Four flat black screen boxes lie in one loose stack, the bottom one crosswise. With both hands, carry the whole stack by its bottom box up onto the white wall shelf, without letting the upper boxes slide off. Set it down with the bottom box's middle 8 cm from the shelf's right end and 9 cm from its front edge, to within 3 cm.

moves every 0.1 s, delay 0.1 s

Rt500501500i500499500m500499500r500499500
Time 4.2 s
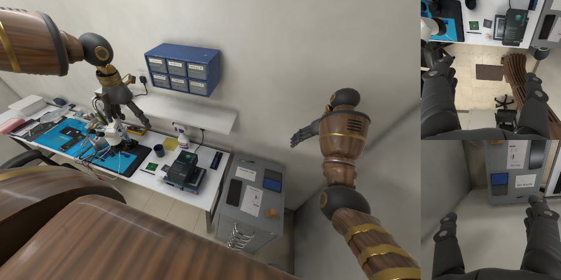C548 R613631363500600500406500534126t500425645i523574647m500574647r477574647e585601286 L428594361500600500594500466126t500576645i523426647m500426647r477426647e379511295

R497502502500503502500t500502501 L502507501498496497500
R492505506500507505500t500508503i500496502m500496502r500496502 L506518504495490492500t500499500i500501500m500501500r500501500
R489507509500510507500t500503500i500499500m500499500r500499500 L508526507493485488500
R487508510500511508500t500510503i500495502m500495502r500495502 L509530507493483487500
R486508509499512508500t500500498i500498499m500498499r500498499 L509531506492482487500t500497501i500501500m500501500r500501500
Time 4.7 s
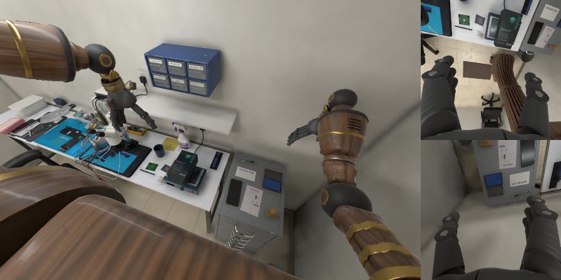C548 R609634366492600500411493545123t500430647i523571648m500571648r477571648e586599288 L431602363514599493597485483126t500575645i523427647m500427647r477427647e380513299

R485507508498513508500t500501498i500498499m500498499r500498499 L509530505492481487500t500499500
R485506507498514509500i500499499m500499499r500499499 L509530504492480487500t500497501i500501500m500501500r500501500
R485507506498514509500t500501499i500497499m500497499r500497499 L509531502491480486500t500500499
R485506505497514509500t500503499i500496499m500496499r500496499 L509532501490479486500t500498500i500501500m500501500r500501500
R484505505496514509500 L508532501489477487500t500501500
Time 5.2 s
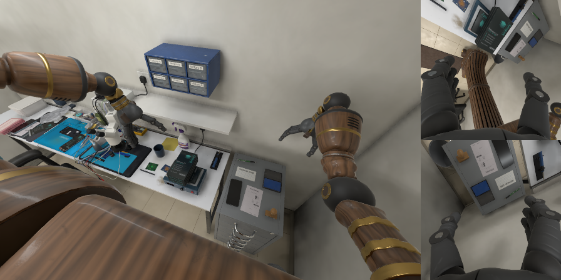C548 R600638370476597500427482566117t500432645i523566647m500566647r477566647e586595290 L436620365542590487589461524126t500572645i523428647m500428647r477428647e380522306

R483505504496514509500t500503500i500496500m500496500r500496500 L507531500489477488500t500498500i500501500m500501500r500501500
R483505503495514509500t500503500i500495500m500495500r500495500 L506530498489476487500t500500499
R483504502494515509500i500494500m500494500r500494500 L506529495488475487500t500498500r500501500
R482502501493515509500t500504500i500495500m500495500r500495500 L505528493487475487500t500500499
R482502500493514510500t500508500i500495500m500495500r500495500 L504527492487475487500i500501500m500501500
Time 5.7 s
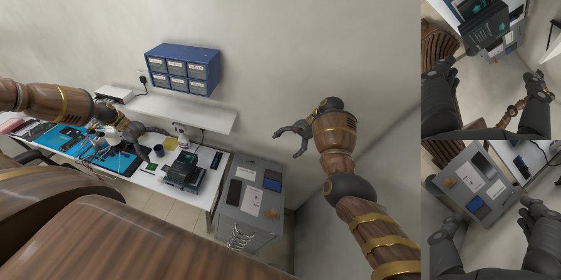C548 R591641372460592499452480586105t500437645i523559646m500559646r477559646e586592291 L441636364567574494557454568124t500571645i523430647m500430647r477430647e379533310

R482502500492514510500t500504500i500495500m500495500r500495500 L503526491486474488500i500500499m500500499
R482503500491515509500t500508500i500495500m500495500r500495500 L502524489485473487500i500501500m500501500
R482502500491515509500t500501500i500497500m500497500r500497500 L502522487485473487500t500499501
R482502499491514509500t500510501i500493501m500493501r500493501 L500521485485473487500t500499500i500501500m500501500r500501499
R482502499490513509500t500503500i500495500m500495500r500495500 L499518483484472486500r500500499
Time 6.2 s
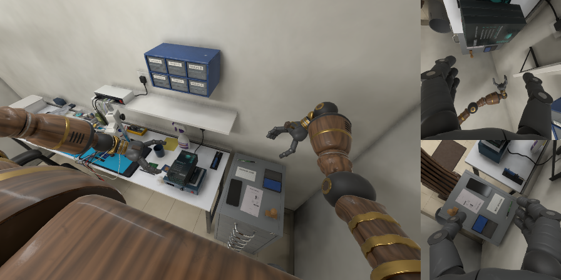C548 R580642372444583498481489598092t500443645i523553646m500553646r477553646e585592292 L442650359582556514504470595123t500571645i523430647m500430647r477430647e376544308

R481502499489513509500t500508500i500495500m500495500r500495500 L497516481484471485500t500497501i500501500m500501500r500501500
R481501499489514509500t500502499i500496500m500496500r500496500 L496513480485471485500t500499500r500501500
R483501498490512508500t500505500i500499500m500499500r500499500 L495510482487473487500i500501500m500501500
R487501498491509507500t500506500i500495500m500495500r500495500 L494506484489478489500
R489500499492508506500t500501500i500497500m500497500r500497500 L495504486491481490500
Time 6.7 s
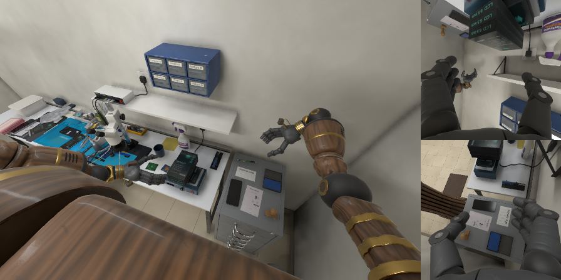C548 R570643372431572498506508599080t500450645i523547647m500547647r477547647e584593291 L440657350579542544450503587119t500569645i523432647m500432647r477432647e369555298

R488500499492508506500t500503500i500495500m500495500r500495500 L495504487491480490500
R485501499490509507500t500502500i500496500m500496500r500496500 L495504487488476488500
R483502499488511508500t500503500i500495500m500495500r500495500 L494503488485473486500t500499500r500501500
R482502499487511509500t500503500i500496500m500496500r500496500 L496502496483473485500t500496502i500502501m500502501r500503501
R482502499487511509500t500508500i500495500m500495500r500495500 L499501506482475485500t500500501i500501500m500501500r500501500
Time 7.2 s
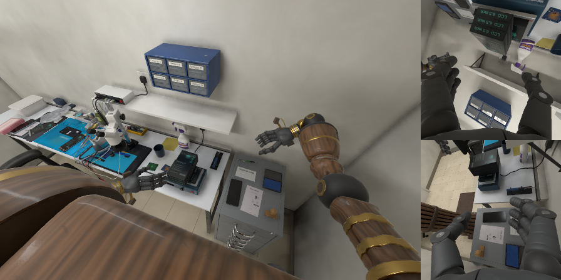C548 R562643371422562498521530593070t500454645i523541647m500541647r477541647e583594292 L437659344563539567422535553119t500569645i523433647m500433647r477433647e363564281

R482501498486511509500t500504500i500496500m500496500r500496500 L501499513481478485500t500497501i500502500m500502500r500502500
R481502498485510509500t500504500i500496500m500496500r500496500 L502499518480481484500t500494501i500503501m500503501r500503501
R481502499485509509500t500505500 L504499523479483484500t500491501i500504501m500504501r500504501
R481502499486509510500t500506499i500497500m500497500r500497500 L504497527479484483500t500502499i500499500m500499500r500499500
R481502498485509510500t500513498i500494499m500494499r500494499 L503496528479486483500i500498499m500498499
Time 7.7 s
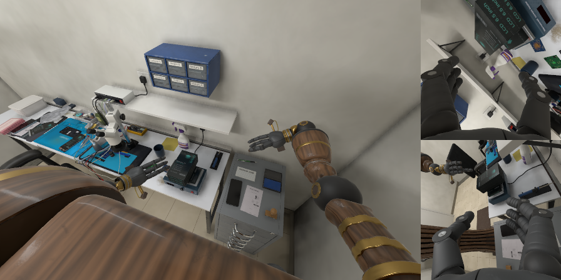C548 R551644370412547499530558576059t500460645i523536647m500536647r477536647e580596291 L438659353549549572427569502108t500562647i523436648m500436648r477437648e362567277

R481501498485508509500t500502500i500498500m500498500r500498500 L502494528479489483500
R482500498486508509500t500499500i500501500m500501500r500501500 L502492526480491483500t500503499
R483501498486507509500 L500492524481493484500
R484501498487506508500 L500491520482495484500
R485500498488505507500 L500489517482496484500
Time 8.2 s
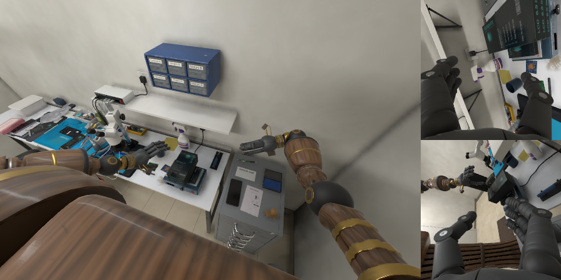C548 R541645369405531501527581552054t500464645i523535647m500535647r477535647e577600290 L439656367554559560455581461116t500568645i523434647m500434647r477434647e364565284

R484501497487505508500 L499488515481496483500
R483501498487505509500 L498485513478496481500
R483501498486505509500 L497483510474496480500
R483501498486505509500 L496480507473497478500
R482501498486504509500 L494478503473497476500
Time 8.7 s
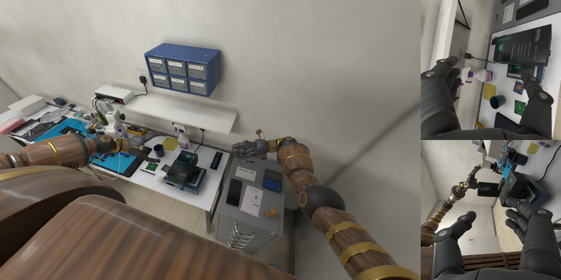C548 R532645369401516505517595527055t500463645i523535647m500535647r477535647e573603288 L438648374571558539487566426116t500568645i523434647m500434647r477434647e365572283

R483501498487504509500 L493477499473498476500
R484500498488504509500 L491477497475500476500
R485501497488503509500 L490477495476500476500
R488501498491502507500 L492481495481500481500
R494500499496501503500 L497490497491500490500
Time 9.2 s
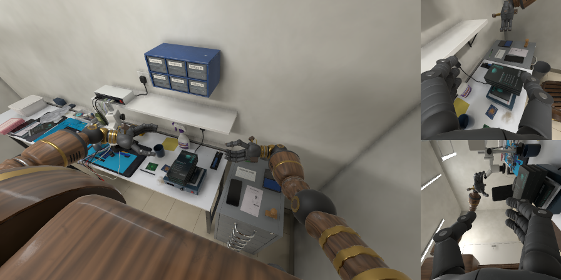C548 R523645368400501509501600502055t500463645i523535647m500535647r477535647e569606287 L434635373592535518511523403116t500568645i523434647m500434647r477434647e369585283

hold
R501499500500500500500
hold
hold
R500501500 L500501500
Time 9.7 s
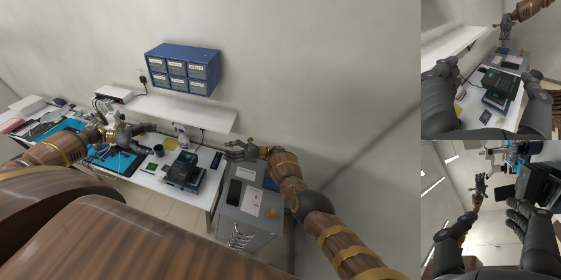C548 R522645368400500509500600500055t500463645i523535647m500535647r477535647e568606287 L434633373594531517512518402116t500568645i523434647m500434647r477434647e369587283

R500504500e500506499 L500504500e500505500
R500509499e499514497 L500509499e500509500
R500515499e499518498 L500514499e500514500
R500518500e500518501 L500518500e500519501
R500523501e502514505 L500523500e502524500
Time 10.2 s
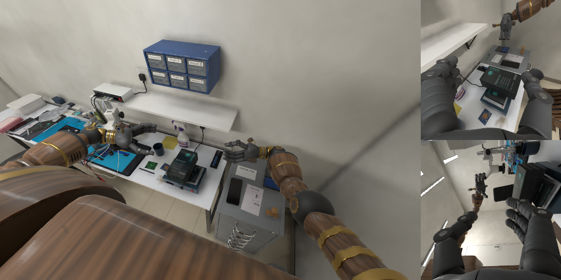C548 R522646367400500509500600500055t500463645i523535647m500535647r477535647e568605286 L434634373594531517512519402116t500568645i523434647m500434647r477434647e370586283

R500526501e505505511 L500526500e503529500
R500525500e504510508 L500525500e502527500
R501523500e501518502 L500523500e501524500
R501522499e500523499 L500521499e500522500
R500522500e500520500 L500521499e501523500
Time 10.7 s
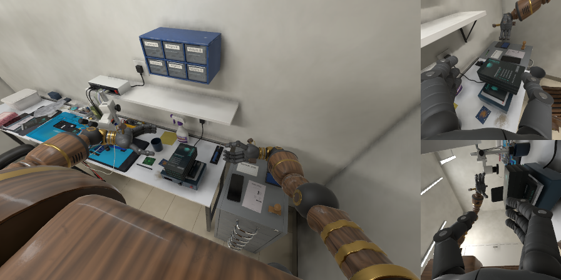C548 R522647368400500510500600500055t500463645i523535647m500535647r477535647e570601289 L434635373594531517512518402116t500568645i523434647m500434647r477434647e371587282

R500522500e500521501 L500522500e501523500
R500521500e500522499 L500522500e500522500
R500521500e500523499 L499521500e500521500
R500521500e499523499 L500520499e500521500
R500522500e500521500 L500522499e501523500
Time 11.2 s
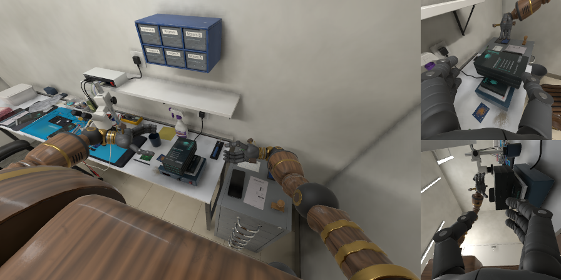C548 R522647367400500510500600500055t500463645i523535647m500535647r477535647e570601289 L433635373594531517512518402116t500568645i523434647m500434647r477434647e370587282

R500522500e500522500 L500521500e501523500
R500521500e500523499 L500521500e500522500
R500521500e500523499 L500521500e500521500
R500522500e500522499 L500521499e500522500
R500522500e500522500 L500521499e500522500
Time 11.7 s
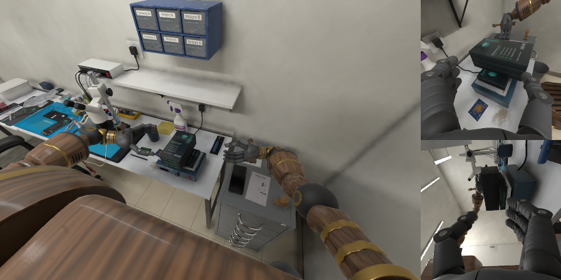C548 R522647368400500510500600500055t500463645i523535647m500535647r477535647e570601289 L434635373594531517512518402116t500568645i523434647m500434647r477434647e370587282

R500521500e499524498 L500521500e500522500
R500518500e497532493 L500518500e499519501
R500514500e495536489 L500514500e498513501
R500508500e497523493 L500508499e498508501
R500503499 L500503499
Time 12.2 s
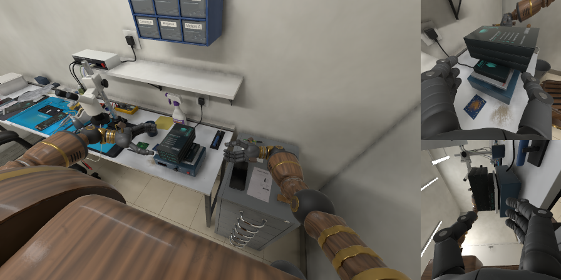C548 R522645368400500509500600500055t500463645i523535647m500535647r477535647e569605287 L434633373594531517512518402116t500568645i523434647m500434647r477434647e370586282

hold
R500501499
hold
hold
L502504505500505500500t500499500i500501500m500501500
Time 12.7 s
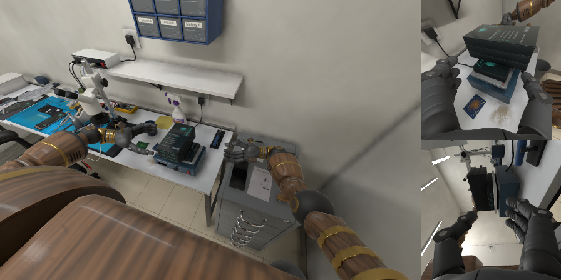C548 R522645368400500509500600500055t500463645i523535647m500535647r477535647e568606286 L433633373594531517512519402116t500568645i523434647m500434647r477434647e370586283

L504509510500509500500
L507512512500512500500
L509513511500514501500
L512511508500515501500
L514508504500516501500
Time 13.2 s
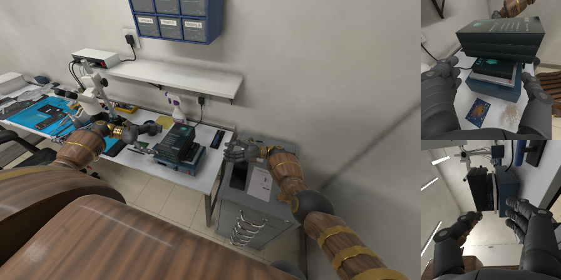C548 R522645368400500510500600500055t500463645i523535647m500535647r477535647e569606286 L437639377595531498492519402114t500567645i523435647m500435647r477434647e385604292

L517505499500514500500
L519504496500510500500t500499500i500501500m500501500r500501500
L516502495500505501500t500491500i500510500m500510500r500509500
L512500495t500489500i500512500m500512500r500511500
L507500496t500490500i500511500m500511500r500511500
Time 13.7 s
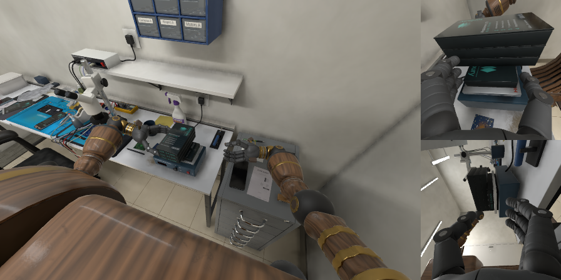C548 R522645368400500509500600500055t500463645i523535647m500535647r477535647e568606286 L446641376593531480473518405106t500563645i523440647m500440647r477439647e399610304

Lt500493500i500511500m500511500r500511500
Lt500495500i500512500m500512500r500498500
L500500500t500504500i500499500m500499500r500501500
Lt500499501i500498500m500498500r500503500
Lt500495501i500499500m500499500r500507500
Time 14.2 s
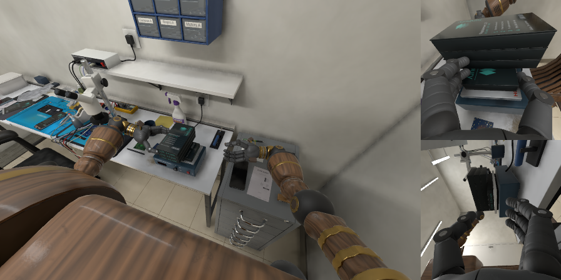C548 R522645368400500509500600500055t500463645i523535647m500535647r477535647e569606287 L447641376593531480473518405088t500558645i523452647m500452647r477443647e399611303

Lt500493501
Lt500488500i500508500m500508500r500511500
Lt500488500i500508500m500508500r500512500
Lt500488500
Lt500488500m500505500r500515501
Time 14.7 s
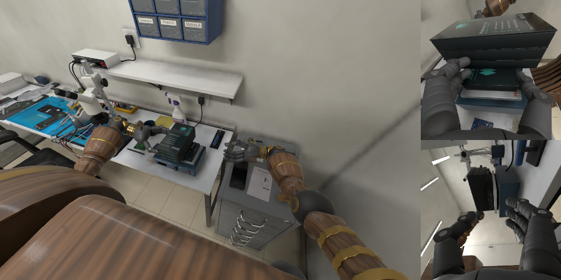C548 R522645368400500509500600500055t500463645i523535647m500535647r477535647e568606287 L447641376593531480473518405081t500555646i523456647m500457647r477445646e399611303

Lt500488500i500501500
hold
hold
L504500498500496500500
L508500495500491500500
L511500491500487500500r500517500
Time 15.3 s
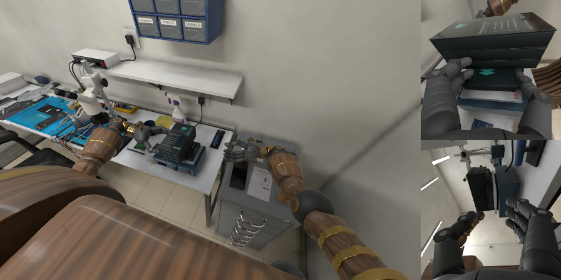C548 R522645367400500509500600500055t500463645i523535647m500535647r477535647e568606286 L448641375594531484477519404076t500554645i523458647m500460647r477444646e398611301

L514500489500485500500
L517499488500483500500
L518499488500483499500r500515501
L519500489500483499500
L519500490500483500500t500490501i500503500
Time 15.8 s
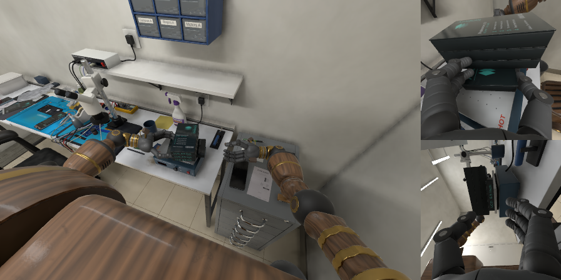C548 R522645368400500509500600500055t500463645i523535647m500535647r477535647e569606287 L457641370594531512506519402076t500554645i523458647m500460647r477444646e383608283

L520500489500483500500
L520500489500484499500
L517500491500486500500t500490500r500517500
L513500494500490500500
L507499497500495499500
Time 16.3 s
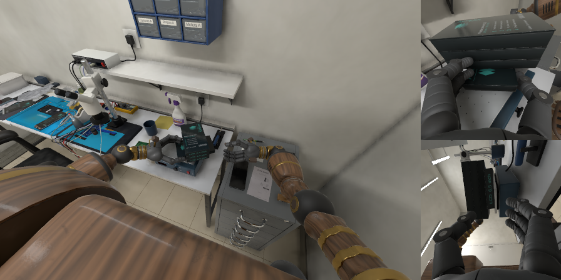C548 R522645368400500509500600500055t500463645i523535647m500535647r477535647e569606287 L467641365587531538534519408076t500554645i523460647m500460647r477444646e375602271

hold
Lr500515501
L500500500500500500500
hold
R498499500t500504500i500496500m500496500r500496500
R491499501t500505500i500495500m500495500r500495500
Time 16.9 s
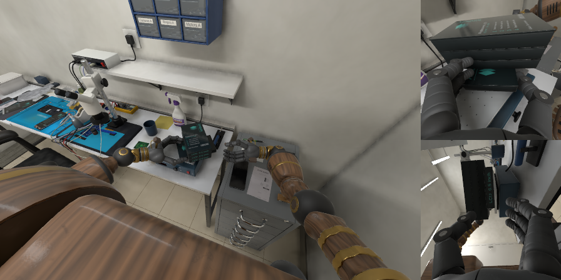C548 R522645368400500509500600500055t500463645i523535647m500535647r477535647e568606287 L468641365586531541537519409076t500554645i523460647m500460647r477444646e375603270

R483499502
R477499502t500505500i500495500m500495500r500495500
R474500502500501500500t500505500i500495500m500495500r500495500
R475500502t500505500i500495500m500495500r500495500
R477499502t500505500i500495500m500495500r500495500
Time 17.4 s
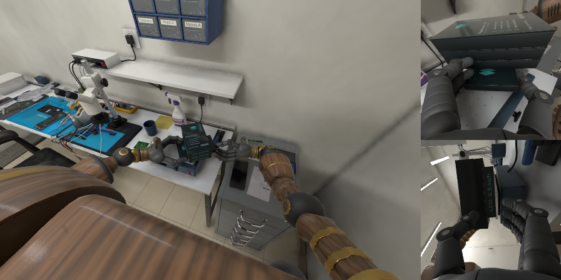C548 R511645369401500510500600500042t500469645i523528647m500528647r477528647e563608286 L468641365586531541536519409076t500554645i523460647m500460647r477444646e375603269

R482500502t500505500i500495500m500495500r500495500
R488500502t500505500i500495500m500495500r500495500
R494500501t500505500i500495500m500495500r500495500
Rt500505500i500495500m500495500r500495500
Rt500505500i500495500m500495500r500495500
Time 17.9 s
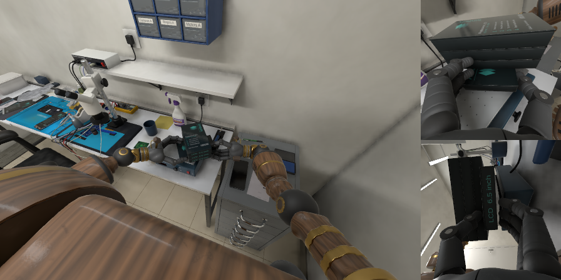C548 R504645370401500510500600500028t500476645i523521647m500521647r477521647e559607287 L468641365586531541536519409076t500554645i523460647m500460647r477444646e375603270

Rt500505500i500495500m500495500r500495500
Rt500505500i500495500m500495500r500495500
Rt500505500i500495500m500495500r500495500
Rt500501499i500499499m500499499r500499499
Rt500505498i500498499m500498499r500498499
Rt500509496i500496498m500496498r500496498
Rt500511496i500495498m500495498r500495498
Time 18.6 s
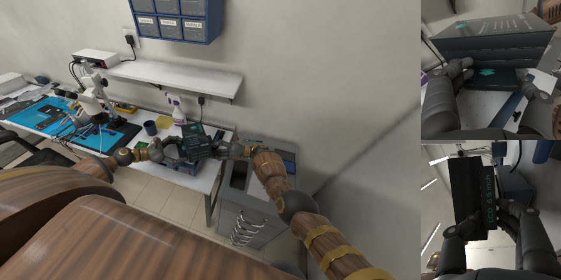C548 R504645369401500510500600500018t500481644i523517647m500517647r477517647e559607287 L468641365586531541536519409076t500554645i523460647m500460647r477444646e375603270

Ri500494498m500494498r500494498
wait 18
R503492500500499500500 L502493500500499500500
R506485501 L506485500
R512479502500498500500 L512478499500497500500
R517475502500496500500 L518475497500496500500
R520474503500496500500 L521474496500496500500
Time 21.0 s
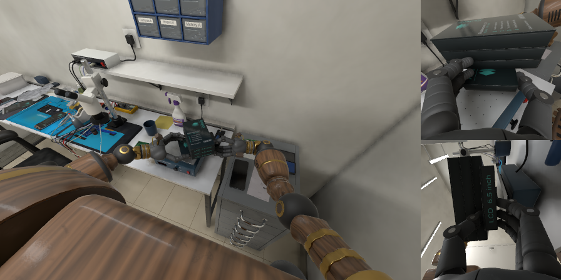C548 R508638370400500508500600500018t500481644i523517646m500517646r477517646e559609285 L472635365585531543539518410076t500554645i523460647m500460647r477444646e373599271

R521476501500496500500 L521475496500496500500
R521476499500497500500 L522476496500497500500
R522474498500498501500 L523475494500498500500
R526470494500498501500 L526469492
R529464491 L529465491
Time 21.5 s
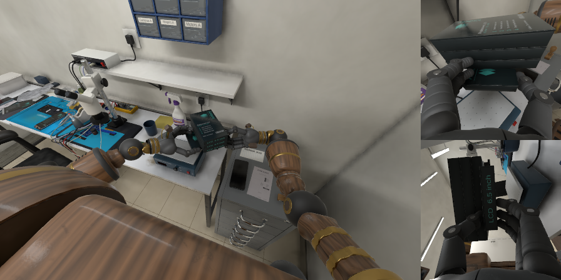C548 R520624370400500502500600499018t500481644i523517646m500517646r477517646e564607286 L484621362582531548544518412076t500554645i523460647m500460647r477444646e376602273

R530462488500501500500 L529463489500501500500
R529462484500503501500 L527461488500503500500
R526461479500505501500 L524461487500506500500
R523461477500508501500 L520461487500508500500
R519461474501510501500 L516461488500510500500
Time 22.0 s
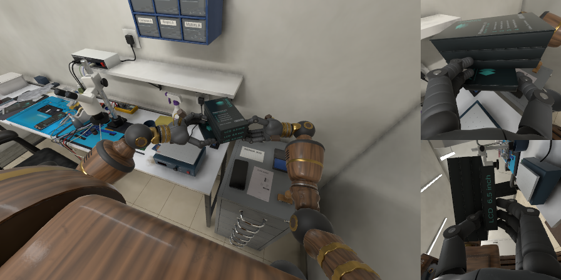C548 R535604362400501508501600499018t500481644i523517646m500517646r477517646e569616277 L499600356585531543539518410076t500554645i523460647m500460647r477444646e388615279

R514461473501511500500 L513461489500512500500
R509461472500514500500i500494498 L509461493500515500500
R504461473500516501500 L505462498500517500500
R498463483501517501500t500509497 L500464509500518500500
R493467496501516501500 L496468521500517500500
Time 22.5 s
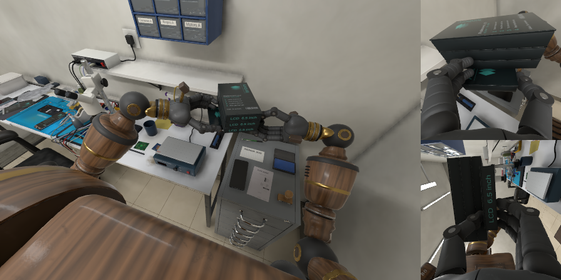C548 R541583348406501534501600499018t500481644i523517646m500517646r477516646e571628262 L504579353593531519513518403076t500554645i523460647m500460647r477444646e396613297

R491477516501512501500 L495478534500512499500
R493489535500507501500 L495488545501507499500
R497497546500502500500 L497497548501501500500
R500502550500498500500 L499502547500497500500
R503504550500496500500 L501504545500495500500
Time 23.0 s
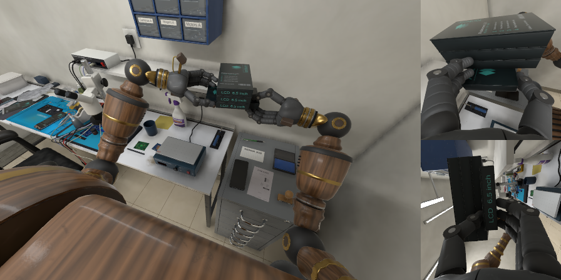C548 R538575364412501548500600499018t500481644i523517646m500517646r477516646e564625268 L502571373595531504498518402076t500554645i523460647m500460647r477444646e414611314

R504504549501496500500 L503505543500495501500
R506505545501496500500 L504505539500495501500
R506505540500497500500 L504505535501496500500
R505503531500498500500 L504503528501497500500
R504501522 L503501520
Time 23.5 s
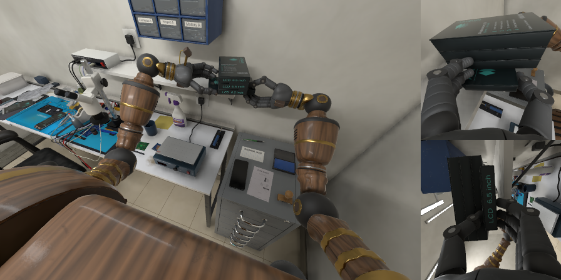C548 R540578388409500541500600499018t500481644i523517646m500517646r477517646e571608285 L504574396595531510505518402076t500554645i523460647m500460647r477444646e428608323

R502500511 L502500510
hold
R500499499
L499499499500499500500
hold
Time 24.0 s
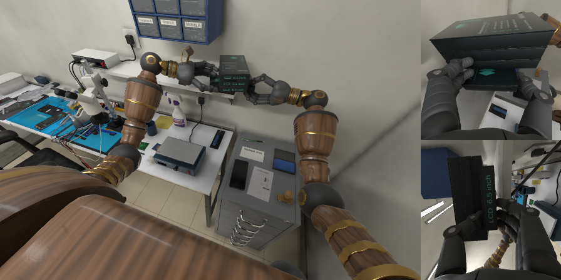C548 R541578393409500541500600500018t500481644i523517646m500517646r477516646e573602289 L505575400594531511506518402076t500554645i523460647m500460647r477444646e431606326

L500499499
R500500499 L500500499
R499503499 L499503499
R499506499 L498506500
R499508500 L498507500
R499508500 L499508500
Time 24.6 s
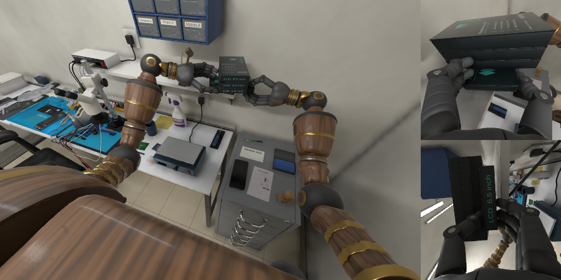C548 R540580393409500541500600500018t500481644i523517646m500517646r477516646e572602289 L504576400594531512506518402076t500554645i523460647m500460647r477444646e431607325

R500506499 L499506499
R500504499 L500504499
hold
R500500499t500506498i500496499m500496499r500496499 L500500499
Rt500501500i500499500m500499500r500499500
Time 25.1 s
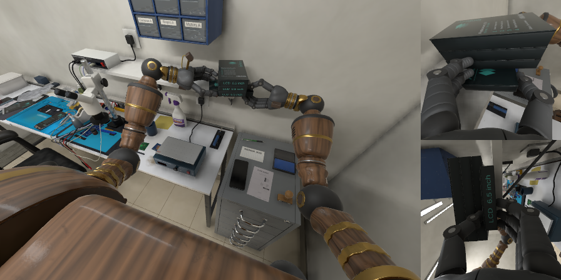C548 R540583393409500541500600500018t500481644i523517646m500517646r477517646e572603288 L504580400594531512506518402076t500554645i523460647m500460647r477444646e430608324

Rt500499500i500501500m500501500r500501500
Rt500498500i500503500m500503500r500503500
Rt500497500i500504500m500504500r500504500
Rt500496500i500504500m500504500r500504500
Rm500504500r500504500
Rt500498500i500502500
Rt500499500i500502500
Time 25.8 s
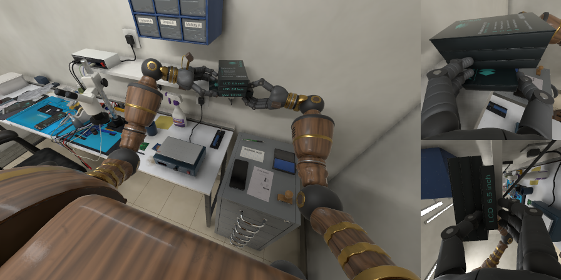C548 R540583393409500541500600500028t500476645i523521647m500522647r477522647e572603288 L504580400594531512506519402076t500554645i523460647m500460647r477444646e430608323

hold
Rt500499500
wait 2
R509500496 L498500502500498500500
R518500492 L495500504500495500500
R521500490 L493499505499492500500
R519499490 L492499507499489500500
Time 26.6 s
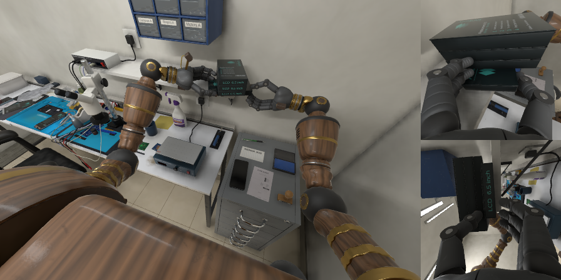C548 R545584391409500541500600500030t500475645i523523647m500523647r477523647e574604287 L503580401594531517511519402076t500554645i523460647m500460647r477444646e429609323

R518499491 L490500509500488500500
R518499492 L490500509500487500500
R519500491 L491500509500487500500
R517500492 L492500508500489499500
R510499495 L494499506500491499500
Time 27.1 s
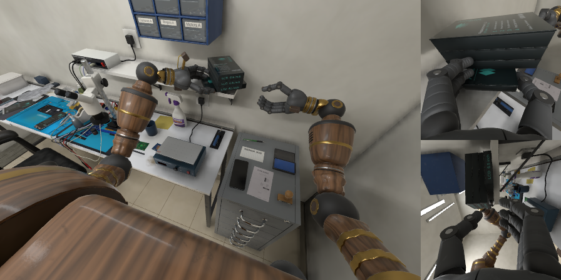C548 R556583386409500541500600500030t500475645i523523647m500523647r477523647e581606284 L498580406587531537533519407076t500554645i523460647m500460647r477444646e424611319

R503499498 L496500505500494500500t500492501r500511501
R500500500 L497500503500497500500t500497500r500504500
Lt500501500i500499500m500499500r500499500
Lt500502500i500497500m500497500r500498500
Lt500503500i500496500m500496500r500497500
Lt500504500i500495500m500495500r500496500
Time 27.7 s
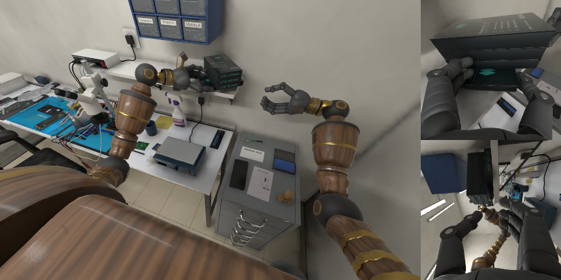C548 R557583385409500541500600500030t500475645i523523647m500523647r477523647e583606283 L496580408585531544540519410079t500556645i523459647m500459647r477442646e422612318

Lt500510499i500481500m500481500r500489500
Lt500511500i500481500m500481500
Lt500506500r500495500
Lm500493499r500502500
Lt500498500r500506500
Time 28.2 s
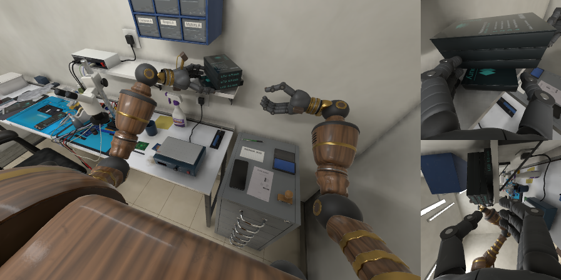C548 R557583385409500541500600500030t500475645i523523647m500523647r477523647e583606283 L496580408585531544540519410109t500566645i523440647m500440647r477432646e422612318

hold
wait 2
L490499496
L477499492
L464497487
L457495484
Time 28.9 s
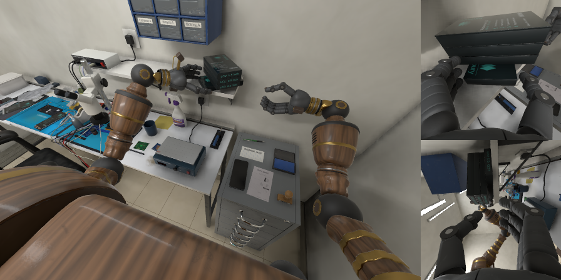C548 R557584385409500541500600500030t500475645i523523647m500523647r477523647e583606283 L491580407584531544540519410108t500564645i523439647m500438647r477437646e415611316

L461494486500500500500
L470494489
L485496494
hold
L500500500
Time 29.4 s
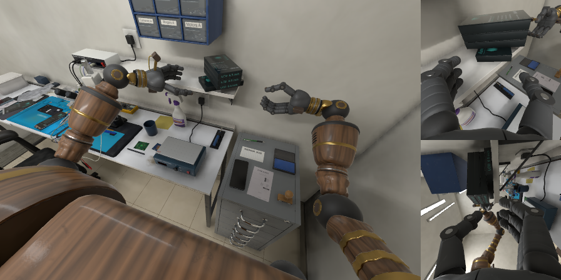C548 R557583385409500541500600500030t500475645i523523647m500523647r477523647e583606284 L474577401584531544540519410108t500564645i523439647m500438647r477437646e391599307

hold
hold
L500499499
L499500500
hold
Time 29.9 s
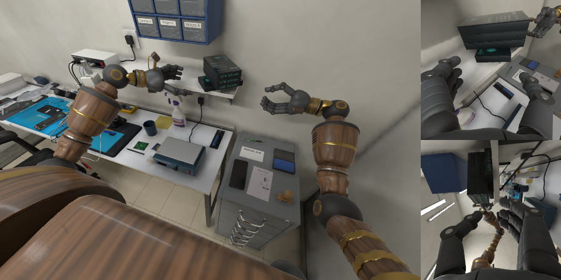C548 R557583385409500541500600500030t500475645i523523647m500523647r477523647e583606284 L474577401584531544540519410108t500564645i523439647m500438647r477437646e391599307

hold
hold
L500499499
hold
R500499498
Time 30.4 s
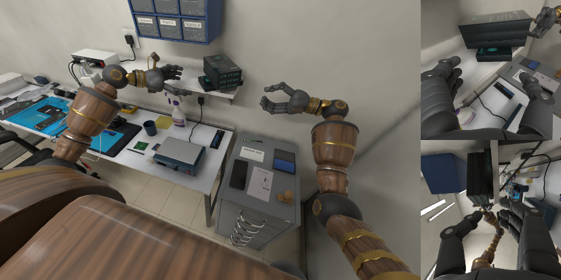C548 R557583385409500541500600500030t500475645i523523647m500523647r477523647e583606283 L474577400584531544540519410108t500564645i523439647m500438647r477437646e391599306

R501499499 L501499500
R503500500 L502500501
hold
hold
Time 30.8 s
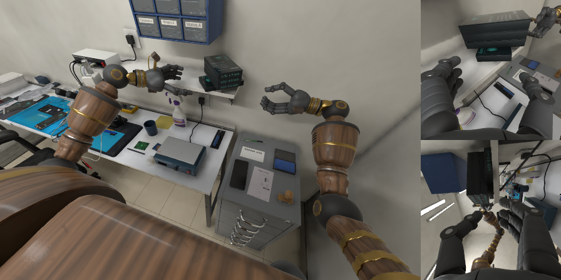C548 R557583385409500541500600500030t500475645i523523647m500523647r477523647e583606283 L474577401584531544540519410108t500564645i523439647m500438647r477437646e392600307

hold
L499499499
hold
R499500500
hold
hold
hold
hold
hold
hold
hold
hold
hold
hold
hold
hold
R500499499
R500500501
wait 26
R500499498
hold
R502500500
hold
hold
hold
hold
hold
hold
hold
hold
hold
hold
hold
hold
hold
hold
R499499499
R498500501
hold
hold
hold
hold
R501500499
hold
hold
hold
hold
hold
hold
hold
hold
hold
hold
hold
hold
hold
hold
L500499499
hold
R501500500
L502500501
hold
R500499499
hold
hold
hold
hold
R499499500
hold
hold
hold
hold
hold
R499500500
hold
R499500501
hold
hold
hold
R501499499 L501500499
hold
hold
hold
L500499500
hold
hold
hold
hold
L500499499
hold
L501500500
L502500501
R501500500
hold
hold
hold
hold
R499500500
hold
hold
hold
hold
R500499499
R499500500 L499500500
R499500501
hold
R500499500
L500499499
done
